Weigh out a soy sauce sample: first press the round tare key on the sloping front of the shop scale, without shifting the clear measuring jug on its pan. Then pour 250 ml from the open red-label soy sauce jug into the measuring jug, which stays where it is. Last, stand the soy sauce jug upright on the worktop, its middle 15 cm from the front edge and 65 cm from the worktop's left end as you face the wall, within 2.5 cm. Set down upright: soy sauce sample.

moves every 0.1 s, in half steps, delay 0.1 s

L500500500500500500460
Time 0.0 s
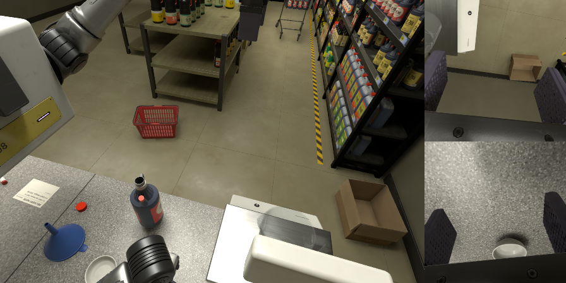C544 R475655284500600500472500404094e405638253 L522540379500600500528500596094e465512435

L501510497498496501460
L505526496496492501460
L510550492494486502460
L515570488491478504460
L518586485489472506460e520532507
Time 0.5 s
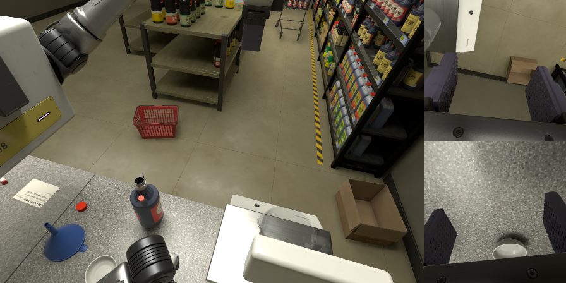C544 R475655284500600500472500404094e405638253 L524550377498600495518505598065e468516437

L522596483488470507460e522536507
L521602481488468507460e524542506
L521604481488468507460e525544504
L521602481488468509462e525546499
L522600483487468511500e526548496
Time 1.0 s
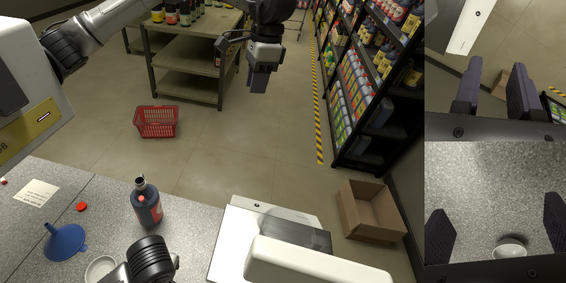C544 R475655284500600500472500404094e405638253 L530578372494598483487516598020e475527437

L522602483487470511500e526552495
L522602483489470511500e526554490
L522600483489470511500e527556486
L523600483490468512500e524558485
L523602483490470512500e523562481
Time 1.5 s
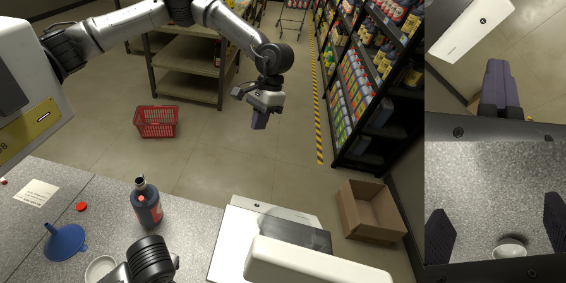C544 R475655284500600500472500404094e405638253 L537609367489595469454523586000e482543434

L521602481490470512500
L521600481490470514500
L522600483489470517500
L522602483489470517500
L522602483491472516500
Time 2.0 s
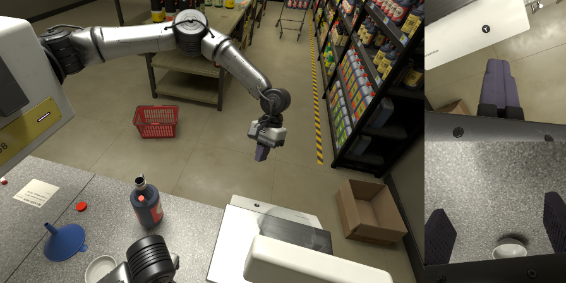C544 R475655284500600500472500404094e405638253 L542634363486590458430521569000e487563427

L518596480492474514500e507576457
L516590479492478514500e500574453
L511580477493482511500
L504572475496488506500
L498564473499494503500
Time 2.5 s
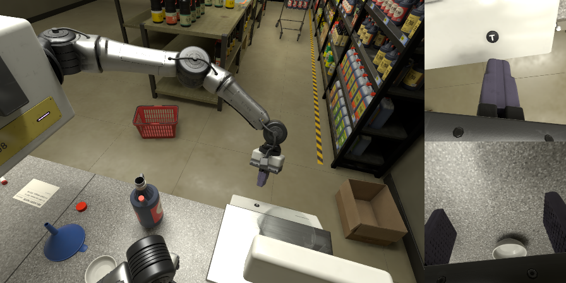C544 R475655284500600500472500404094e405638253 L546658357485585450417516553000e487584415

L495556470
L494544472
L495530481
L497516493
hold
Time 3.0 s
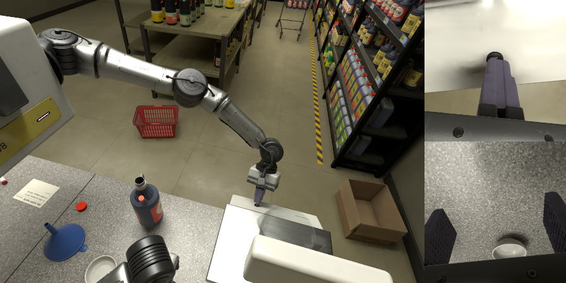C544 R475655284500600500472500404094e405638253 L544669351485585450416516552000e485593406

L500500500
hold
hold
L500502500
L499504498
L499508496
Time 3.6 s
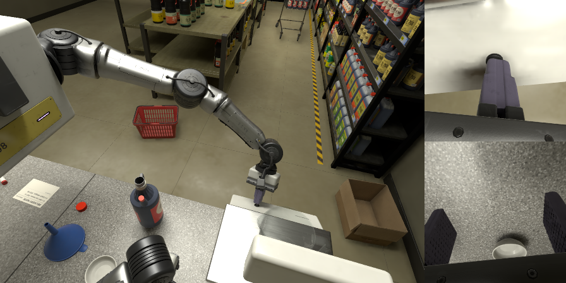C544 R475655284500600500472500404094e405638253 L544669351485585450416516552000e485593405

L500508494
L498508494
L498508494
L499508496
L499510496
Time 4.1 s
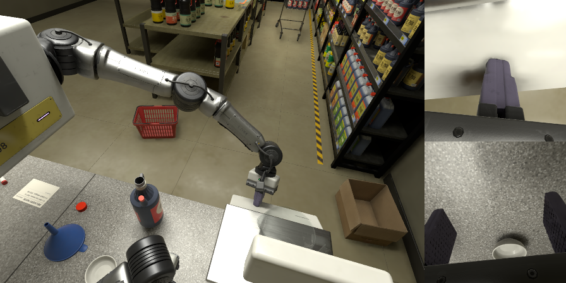C544 R475655284500600500472500404094e405638253 L544671350485585450416516552000e484595403

L500500500
hold
hold
hold
hold
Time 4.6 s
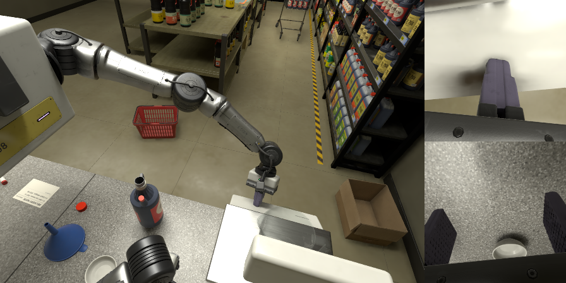C544 R475655284500600500472500404094e405638253 L544670350485585450416516552000e484595404

hold
L503488507
L503472518500498500540
L498456529496500501540
L486450535493500505540
L455466528486502514540
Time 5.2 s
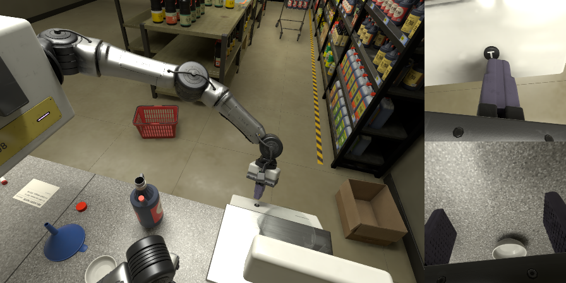C544 R475655284500600500472500404094e405638253 L543662355484584448416516551000e486587415

L421488517478504521540
L405502510472502523540
L404508506472502523540e481518574
L404510506472504523540e477524564
L405508504472504523540e472530562
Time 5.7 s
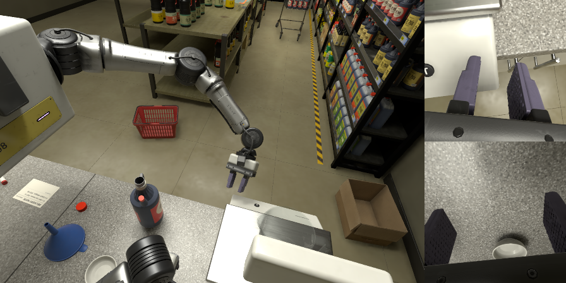C544 R475655284500600500472500404094e405638253 L519662358467564431414511551041e482589437

L403508504472502523540e472536555
L403506504472502523540
L404504506472504523535
L406504505472504523500
L405502504472504523500
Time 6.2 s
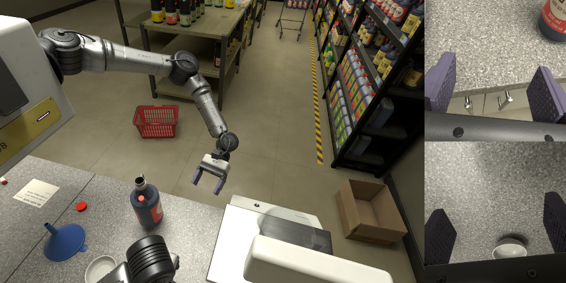C544 R475655284500600500472500404094e405638253 L493663359454536419414506551086e473600451

L405502504474504522500e468536529
L407502503474504522500e469534525
L415500502476502522500
L428500501479502519500
L444500504483502513500
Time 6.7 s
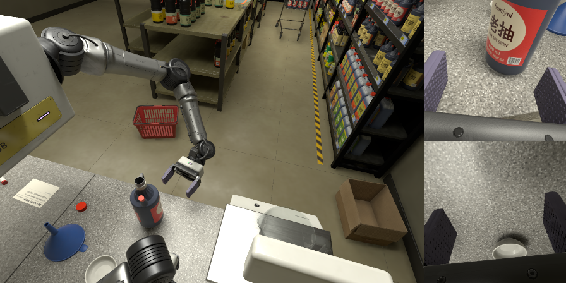C544 R475656284500600500472500404094e405638253 L467663360448505415415500552094e464610457

L465500503488502509500
L479500501494502507500
L489500500
hold
hold
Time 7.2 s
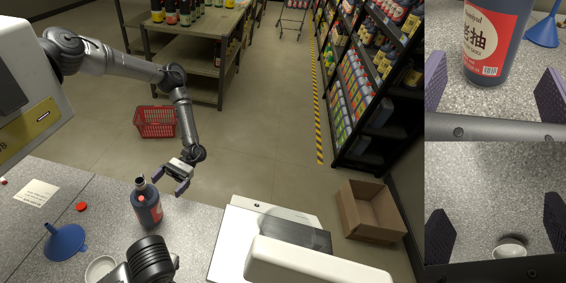C544 R475655284500600500472500404094e405638253 L463663360447500415415499553094e462613458

hold
L493496488
L486494473499500498500
L478490459e510504481
L472490449
L471490445
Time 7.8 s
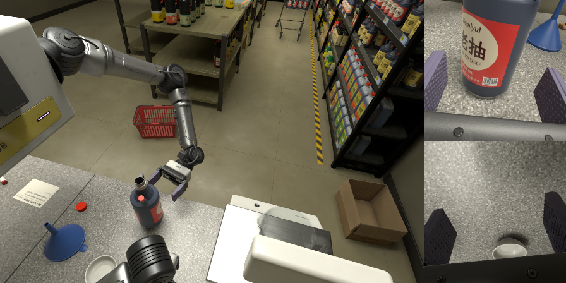C544 R475655284500600500472500404094e405638253 L459661354447500415415500553094e463614455

L470494447
L470496454
L474498460
L481500471
L489500483
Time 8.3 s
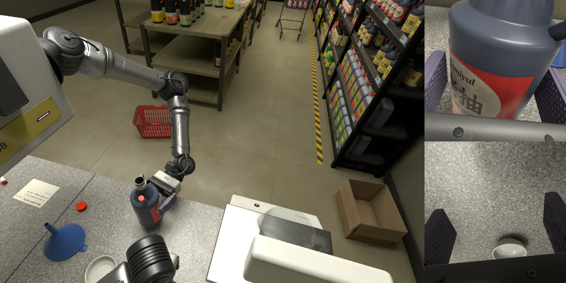C544 R475655284500600500472500404094e405638253 L452660341447500415415500553094e464618448

L495500493
hold
L500500500
L500500500499502498473
hold
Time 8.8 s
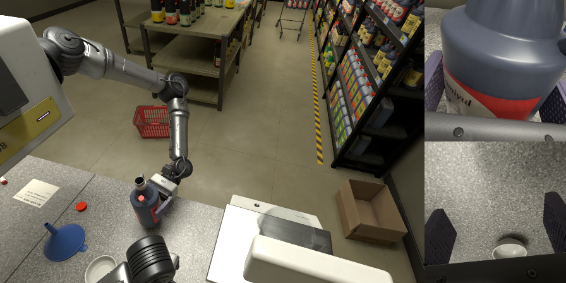C544 R475655284500600500472500404094e405638253 L451660339446500416416501554094e464619448

L500500500500500500500
hold
hold
hold
hold
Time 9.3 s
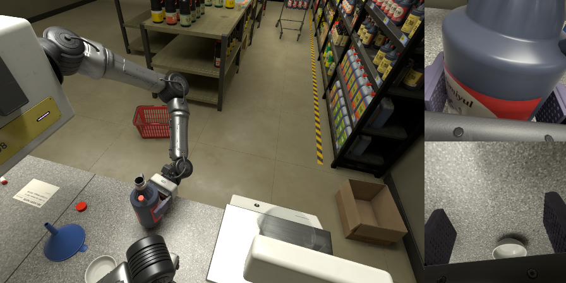C544 R475655284500600500472500404094e405638253 L451660339446500416416501554081e464619448

hold
hold
hold
L500484500e508488504
L500466500e512478508
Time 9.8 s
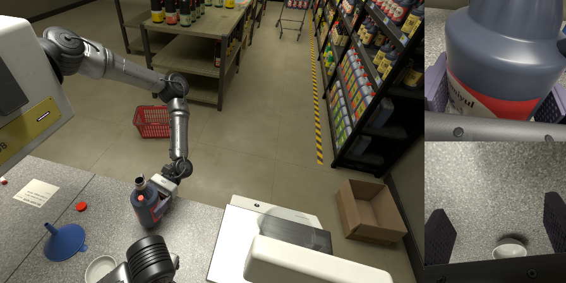C544 R475656284500600500472500404094e405638253 L450659339447500415415500553079e465618448

L502442499e514468514
L507426497499500503500e515462516
L527418492503500507500e522454509
L549418484505500513500e528452496
L574428476506500517500e533456479
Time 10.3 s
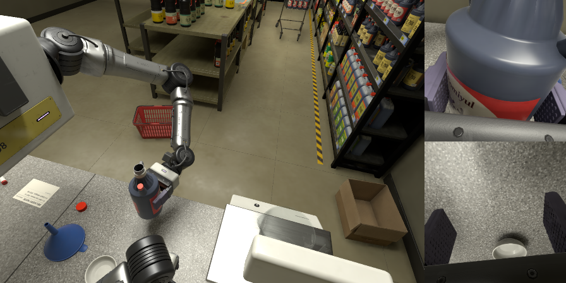C544 R475655284500600500472500404094e405638253 L458638337447499415416493553079e470607450

L589442471508500521500e534462466
L595454469510500522500e533468458
L597458468511498524500e530470455
L597460468511498524500e529470451
L597460468511500524500e528472445
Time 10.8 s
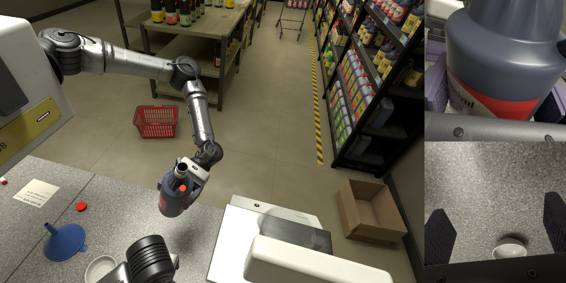C544 R475655284500600500472500404094e405638253 L482627329447496415419472552079e479597439

L594460467512500527500e525474441
L589460469514498531500e522476440
L576466474515498533500e516482447
L560474478515498533500e514484452
L544482481515498535500
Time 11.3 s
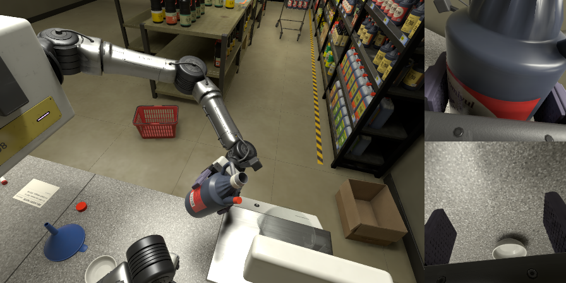C544 R475656284500600500472500404094e405638253 L505618321449492414433441545079e485591424

L533488485515500535500
L524490491515500535500
L520490490515498535500
L515490494515498533500
L509488496514500531500
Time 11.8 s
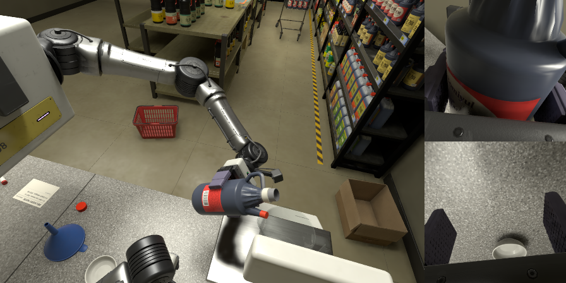C544 R475655284500600500472500404094e405638253 L511616319452488413454419536080e486590418

L506484498513500529500
L501482497512500527500
L498482501512500526500e505478507
L496482501512500526500
L497480503510500522500
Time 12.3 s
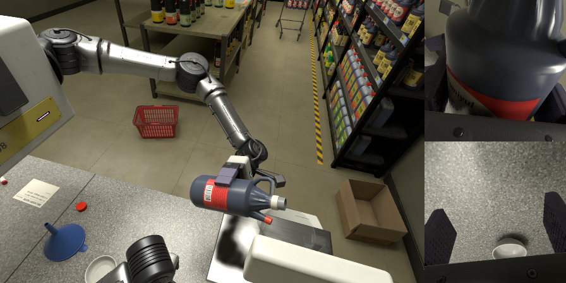C544 R475655284500600500472500404094e405638253 L511611319456487411477406525080e486585420

L495484504509500518500
L496488501506500515500
L498492501504500509500
hold
hold
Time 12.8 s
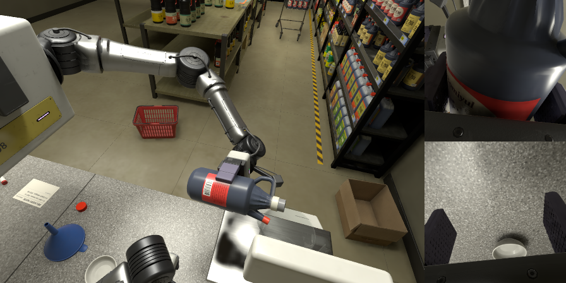C544 R475656284500600500472500404094e405638253 L510609320457487411488403520080e486583422

hold
hold
hold
hold
hold
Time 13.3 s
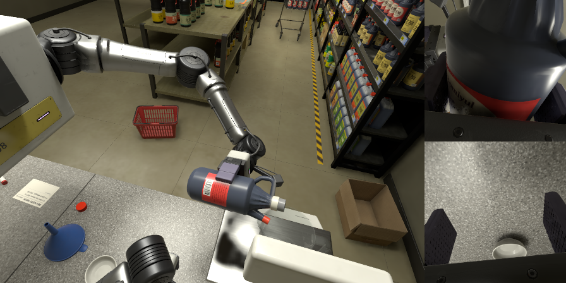C544 R475656284500600500472500404094e405638253 L510609320457487411488403520080e486583422

hold
L499498498501500502500
hold
hold
hold
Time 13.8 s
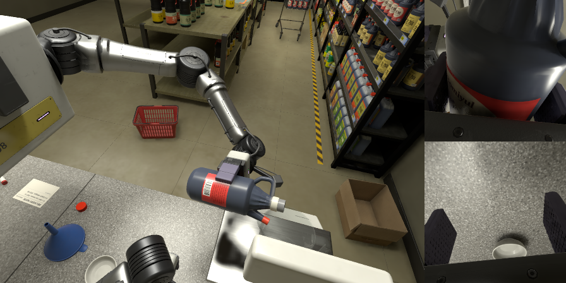C544 R475655284500600500472500404094e405638253 L510609319457487411488403520080e486583422

hold
hold
hold
hold
hold
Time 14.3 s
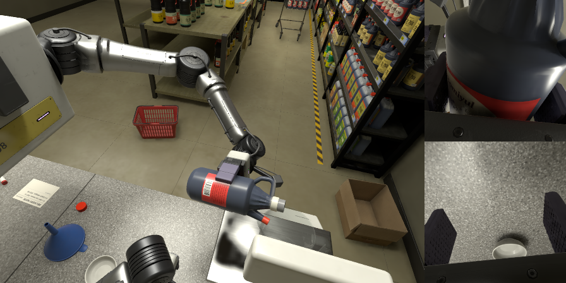C544 R475656284500600500472500404094e405638253 L510609319457487411488403520080e486583422

hold
hold
hold
hold
hold
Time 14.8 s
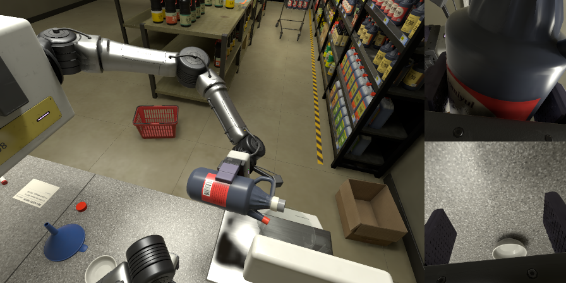C544 R475656284500600500472500404094e405638253 L510609319457487411488403520080e486583422

hold
hold
hold
hold
hold
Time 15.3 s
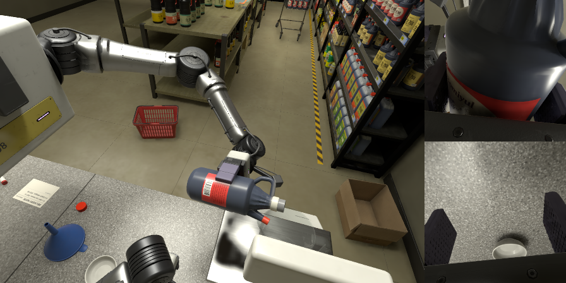C544 R475656284500600500472500404094e405638253 L510609319457487411488403520080e486583422

hold
hold
hold
hold
hold
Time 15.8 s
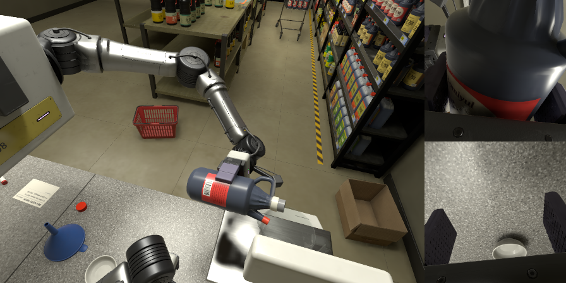C544 R475656284500600500472500404094e405638253 L510609319457487411488403520080e486583422

hold
hold
hold
hold
hold
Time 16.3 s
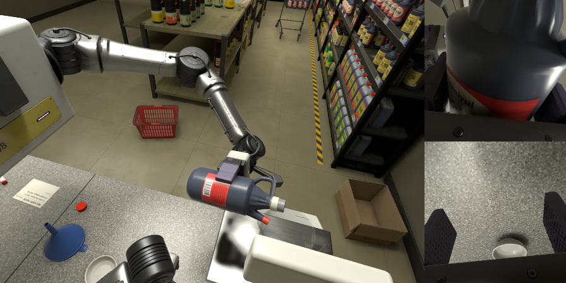C544 R475656284500600500472500404094e405638253 L510609319457487411488403520080e486583422

hold
hold
hold
hold
hold
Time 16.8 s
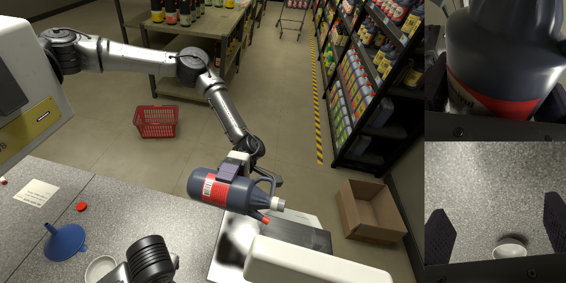C544 R475656284500600500472500404094e405638253 L510609319457487411488403520080e486583422

hold
hold
hold
L502492499502502506500
L502490499504502509500
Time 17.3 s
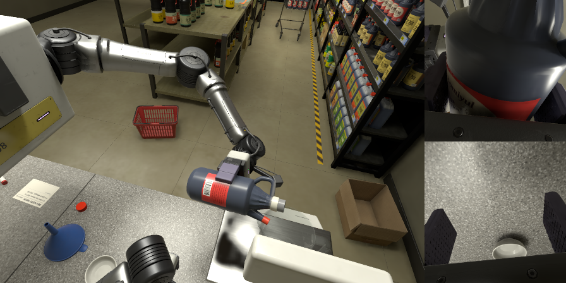C544 R475656284500600500472500404094e405638253 L510609319457486411490402520080e487583422

L502488499504500511500
L500490500504500511500
L500490500505500509500
L502492499505500507500
L502492499503500507500
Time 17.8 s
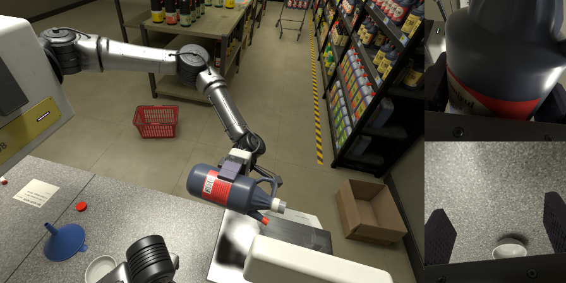C544 R475655284500600500472500404094e405638253 L510606319458487410499401515080e487581423

L500492500503500507500
L500492500503500507500
L502494499502500506500
L502494499502500506500
L502494499
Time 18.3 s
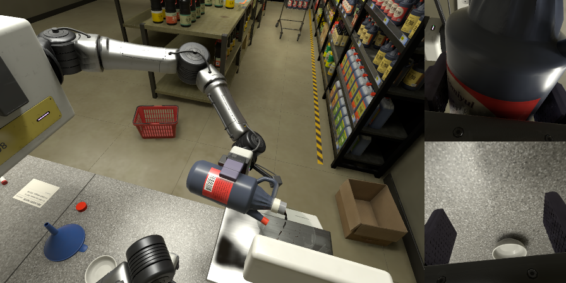C544 R475656284500600500472500404094e405638253 L510605319459486410505401513080e487580423

L502496499501500502500
hold
hold
hold
hold
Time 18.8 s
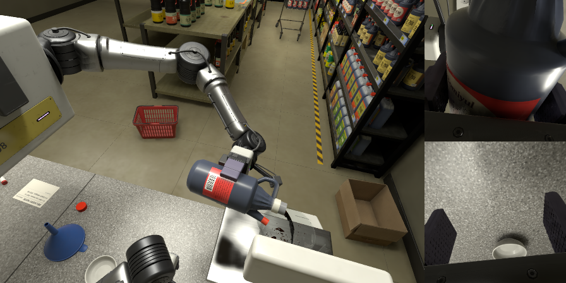C544 R475656284500600500472500404094e405638253 L510605319459486410505401512080e487580423

hold
hold
hold
hold
hold
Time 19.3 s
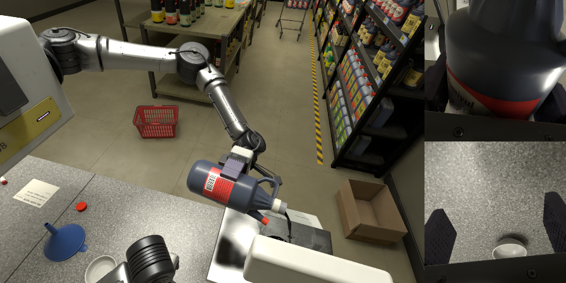C544 R475656284500600500472500404094e405638253 L510605319459486410505401512080e487580423

hold
L500496500501500502500
hold
L502496499501500502500
L502498499501500504500
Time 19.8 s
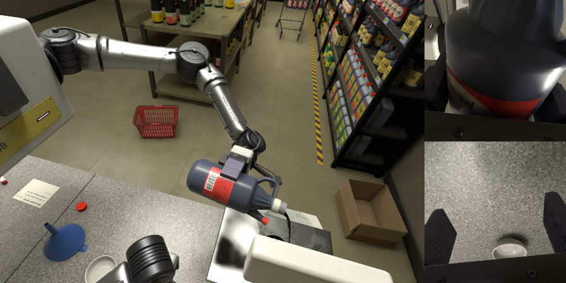C544 R475656284500600500472500404094e405638253 L510605319459486410507401512080e487579423

L500496500
hold
L500496500501500502500
hold
L502498499499500503500
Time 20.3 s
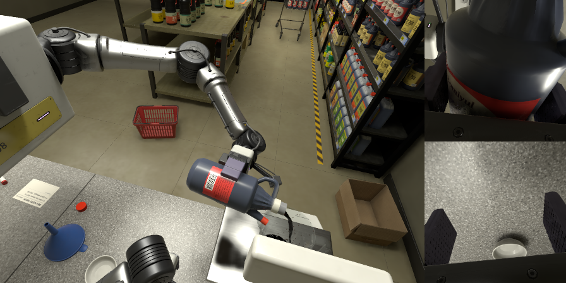C544 R475655284500600500472500404094e405638253 L510604319459486410509401511080e487579424

L502498499
L499496498501500502500
hold
L502496499501500502500
L502498499501500502500
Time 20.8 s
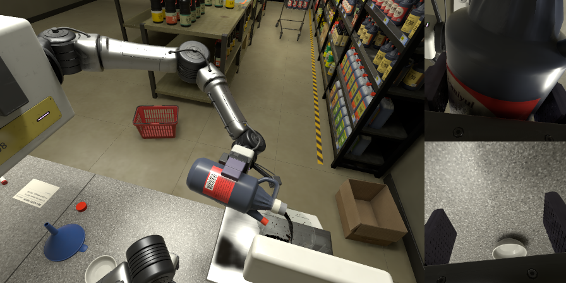C544 R475655284500600500472500404094e405638253 L510604319460486410510401511080e487579424

L500498500501500502500
L500496500501500502500
L500496500501500502500
L502496499501500502500
L502498499501500502500
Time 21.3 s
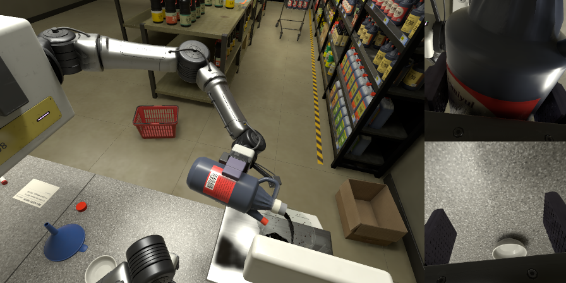C544 R475655284500600500472500404094e405638253 L510603319460486409512401510080e487579424

L500498500501500502500
L500498500501500502500
L502496499501500502500
hold
L500498500
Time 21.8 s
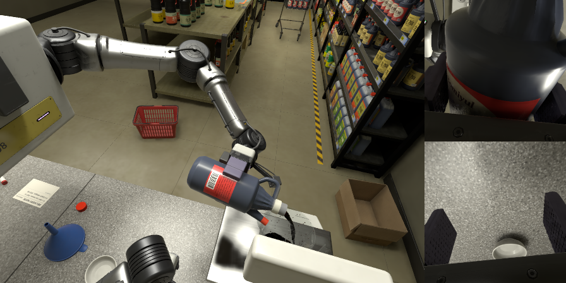C544 R475655284500600500472500404094e405638253 L511603319460486409514401509080e487578424

hold
hold
hold
hold
hold
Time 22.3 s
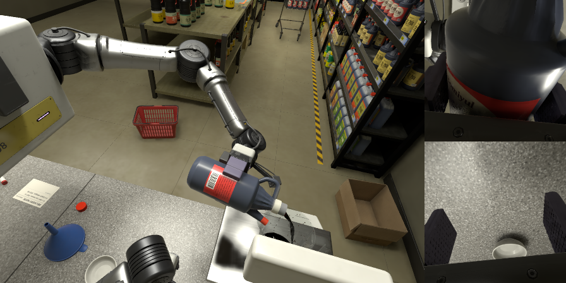C544 R475655284500600500472500404094e405638253 L510603319460486409514401509080e487578424

hold
hold
hold
hold
hold
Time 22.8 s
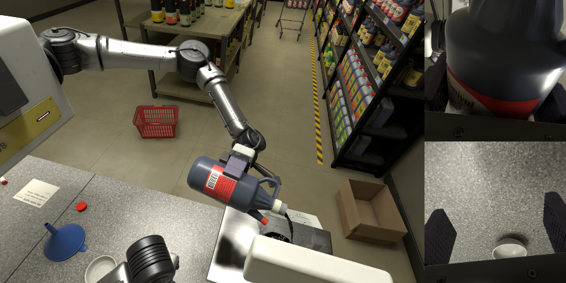C544 R475655284500600500472500404094e405638253 L510603319460486409514401509080e487578424

L502498499501500504500
L502496499504500505500
L502496499504500505500
L502496499501500504500
hold
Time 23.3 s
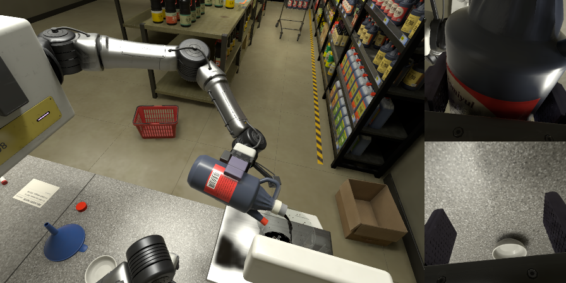C544 R475655284500600500472500404094e405638253 L511603319461486409517402507079e487578424

hold
hold
L500498500
hold
hold
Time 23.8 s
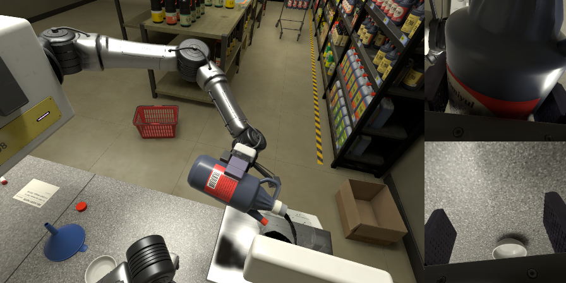C544 R475655284500600500472500404094e405638253 L511602319461486409517402507079e487578424

hold
hold
hold
hold
hold
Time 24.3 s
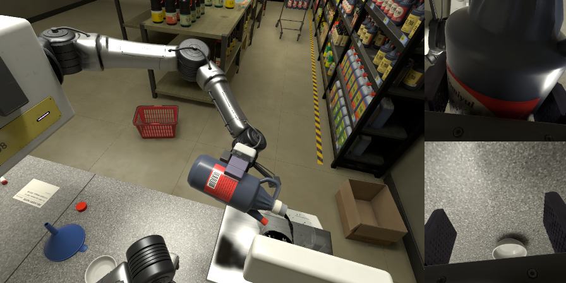C544 R475655284500600500472500404094e405638253 L511602319461486409517402507079e487578424

hold
hold
hold
hold
hold
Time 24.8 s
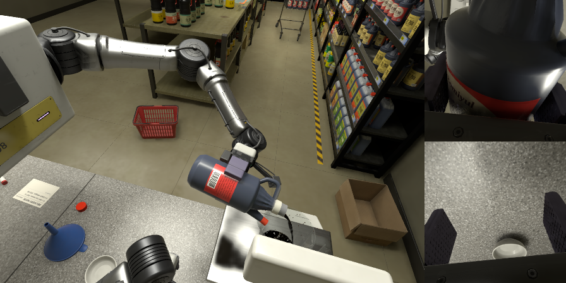C544 R475655284500600500472500404094e405638253 L511602319461486409517402507079e487578424

hold
hold
hold
L499498498501498502500
L499498498499498498500e500492500
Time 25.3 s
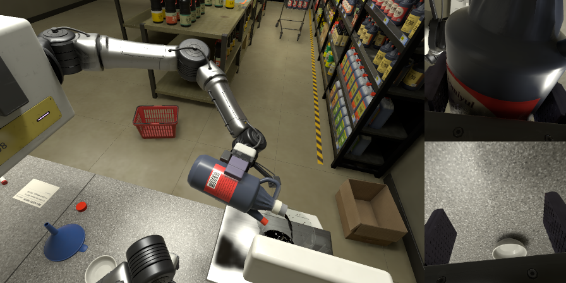C544 R475655284500600500472500404094e405638253 L511602319461486409518402507079e487578424

L498508501495500487500
L496518501489500476500
L496522501485500471500
L496522501487500471500
L500522500487500471500
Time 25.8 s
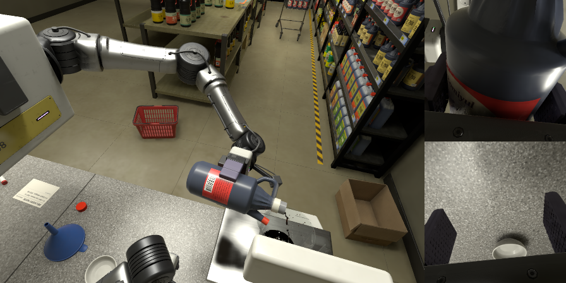C544 R475656284500600500472500404094e405638253 L510607319459486410497401516079e487581423

L504522499487500471500
L506520498486500469500
L509518496486500469500
L509518496486500469500e501514480
L505518496484500470500e500512483
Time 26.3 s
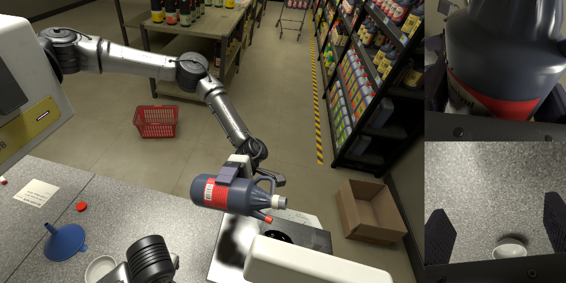C544 R475656284500600500472500404094e405638253 L511613319454488412468410529079e486587419

L500514500484500470500
L494512502486500469500
L488510507486500469500
L482508509486500469500
L478508508486500469500
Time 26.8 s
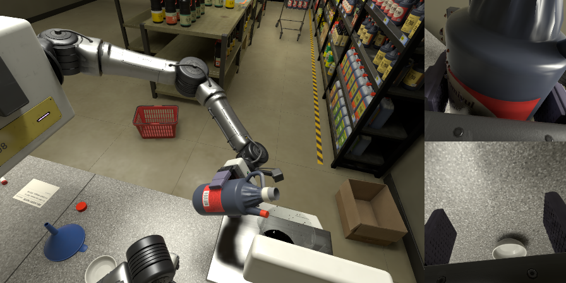C544 R475655284500600500472500404094e405638253 L508616320451490414441431542079e485590420

L474510510486500469500
L460514513484502470500
L445518514484502470500e493508533
L428522514485502471500
L414528515488504473500
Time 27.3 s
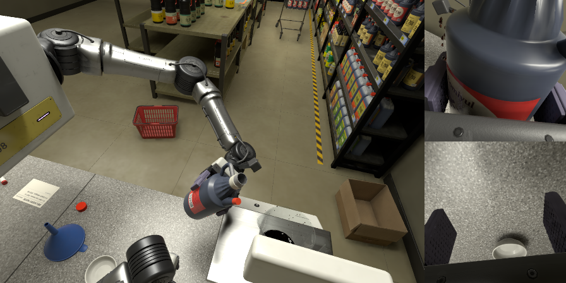C544 R475655284500600500472500404094e405638253 L496621323448493415426455550079e483593428

L404532517489504476500
L403530515489504481500e482524539
L405532514491504482500e484522532
L405532514491506482500e481528529
L403532515492506484500e480528527
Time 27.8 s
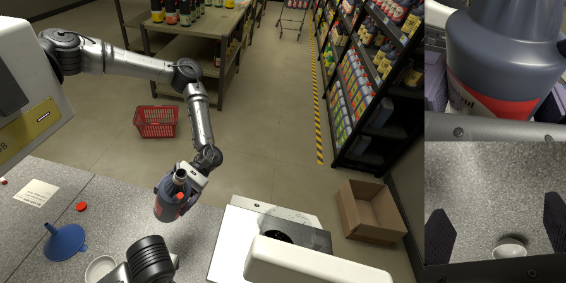C544 R475655284500600500472500404094e405638253 L467630327443496418421478556079e478601438

L403532515492504484500e481528522
L405532514492504484500e480530520
L407534514492504484500e478532517
L413540513492504484500e476536511
L425546511493504486500e477538507
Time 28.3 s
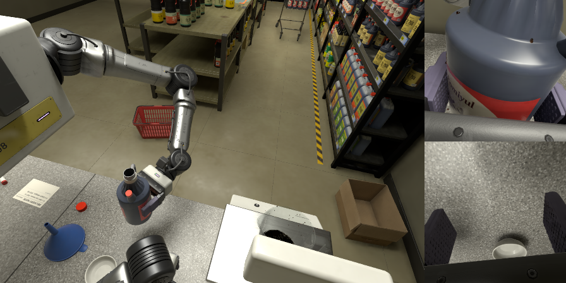C544 R475655284500600500472500404094e405638253 L442641331440499420420495560079e472610443

L445554508495504491500e478538500
L464560507496502495500e479538495
L484560504499500496500
L496552501
L500536500
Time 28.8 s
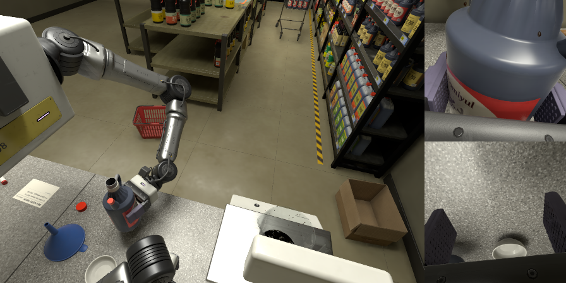C544 R475656284500600500472500404094e405638253 L435655332439499421421499561079e467619442

L502522499
L502510499
hold
L500500500
hold
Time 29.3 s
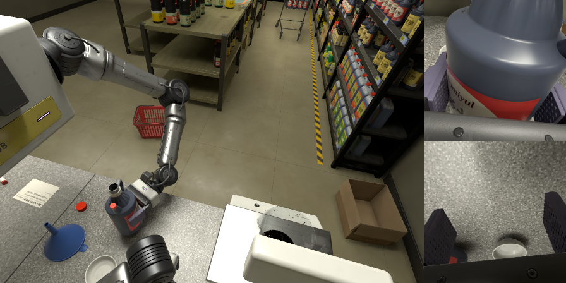C544 R475655284500600500472500404094e405638253 L435658332439499421421499561079e466621441

hold
hold
hold
hold
hold
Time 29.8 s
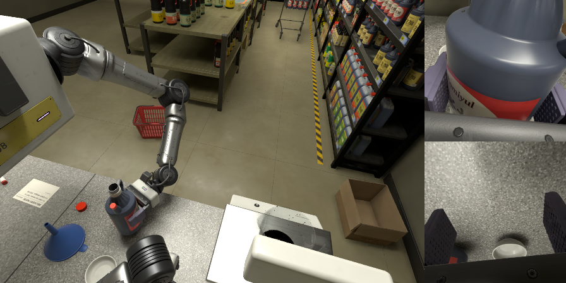C544 R475655284500600500472500404094e405638253 L435658332439499421421499561079e466621441

hold
hold
hold
L500502500
L500506500
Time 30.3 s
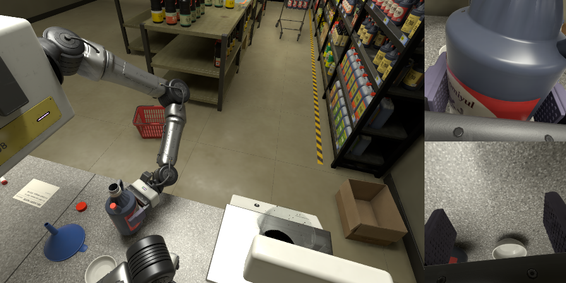C544 R475655284500600500472500404094e405638253 L435658332439499421421499561079e466621441

L499508498
L499508498
L500508500
L500508500
L500512500
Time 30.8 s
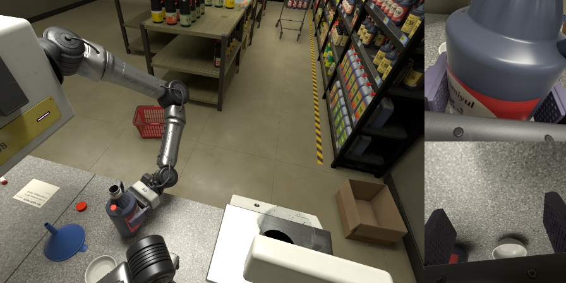C544 R475655284500600500472500404094e405638253 L435660332439500421421500561079e465622441

L500500500
L503498501
hold
hold
hold
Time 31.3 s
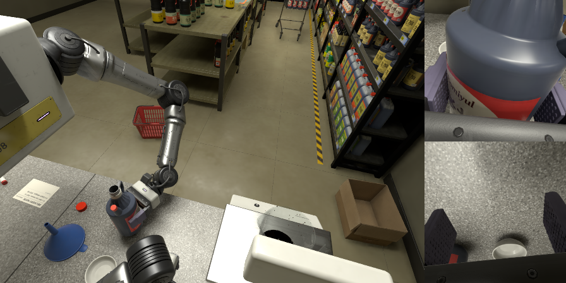C544 R475655284500600500472500404094e405638253 L435660332439499421421499561079e465622441

hold
hold
hold
hold
L500500500500500500515
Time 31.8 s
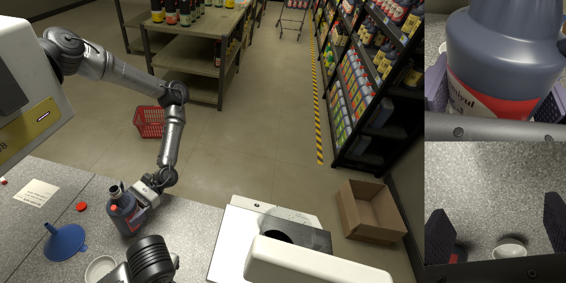C544 R475655284500600500472500404094e405638253 L435660332439499421421499561079e465622441

hold
hold
hold
hold
hold
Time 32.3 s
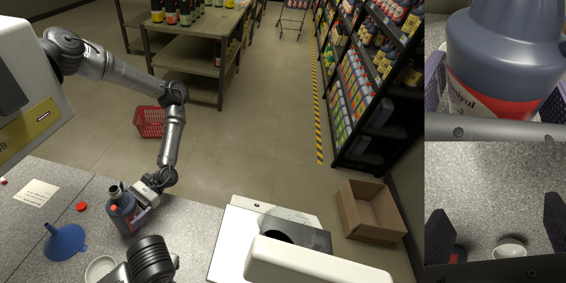C544 R475655284500600500472500404094e405638253 L435660332439499421421499561094e465622441

L504500505
L513500517
L525498531
L534496545
L542492555
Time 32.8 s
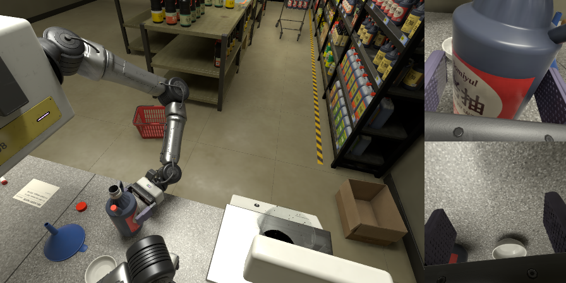C544 R475655284500600500472500404094e405638253 L440659338439499421421499561094e465620446

L548482561e502462544
L546476560e504458544
L537474548
L525478533
L517484522
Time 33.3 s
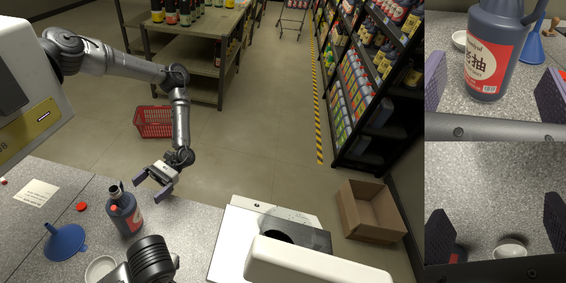C544 R475655284500600500472500404094e405638253 L451654352439500421421499561094e465610456

L509492512
hold
L500500500
hold
hold
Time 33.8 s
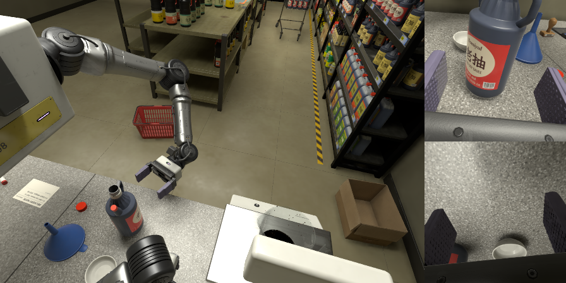C544 R475655284500600500472500404094e405638253 L452653354439499421421499561094e464609458

hold
hold
hold
hold
hold
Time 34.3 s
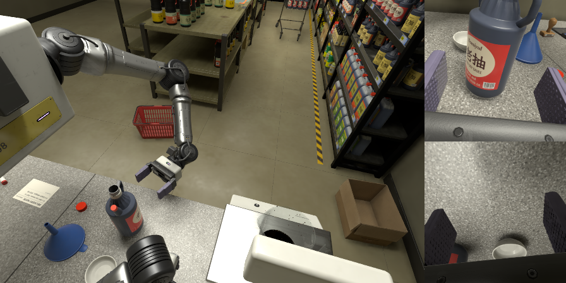C544 R475655284500600500472500404094e405638253 L452653354439499421421499561094e464609458

hold
hold
hold
hold
hold
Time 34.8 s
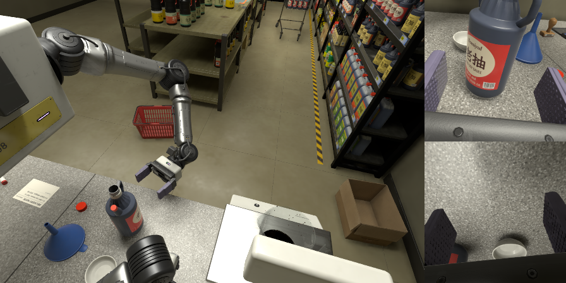C544 R475655284500600500472500404094e405638253 L452653354439499421421499561094e464609458

hold
hold
hold
hold
hold
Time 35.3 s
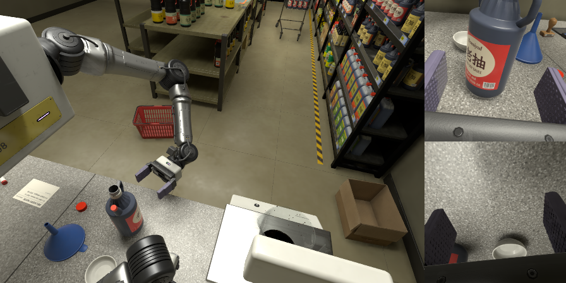C544 R475655284500600500472500404094e405638253 L452653354439499421421499561094e464609458

done
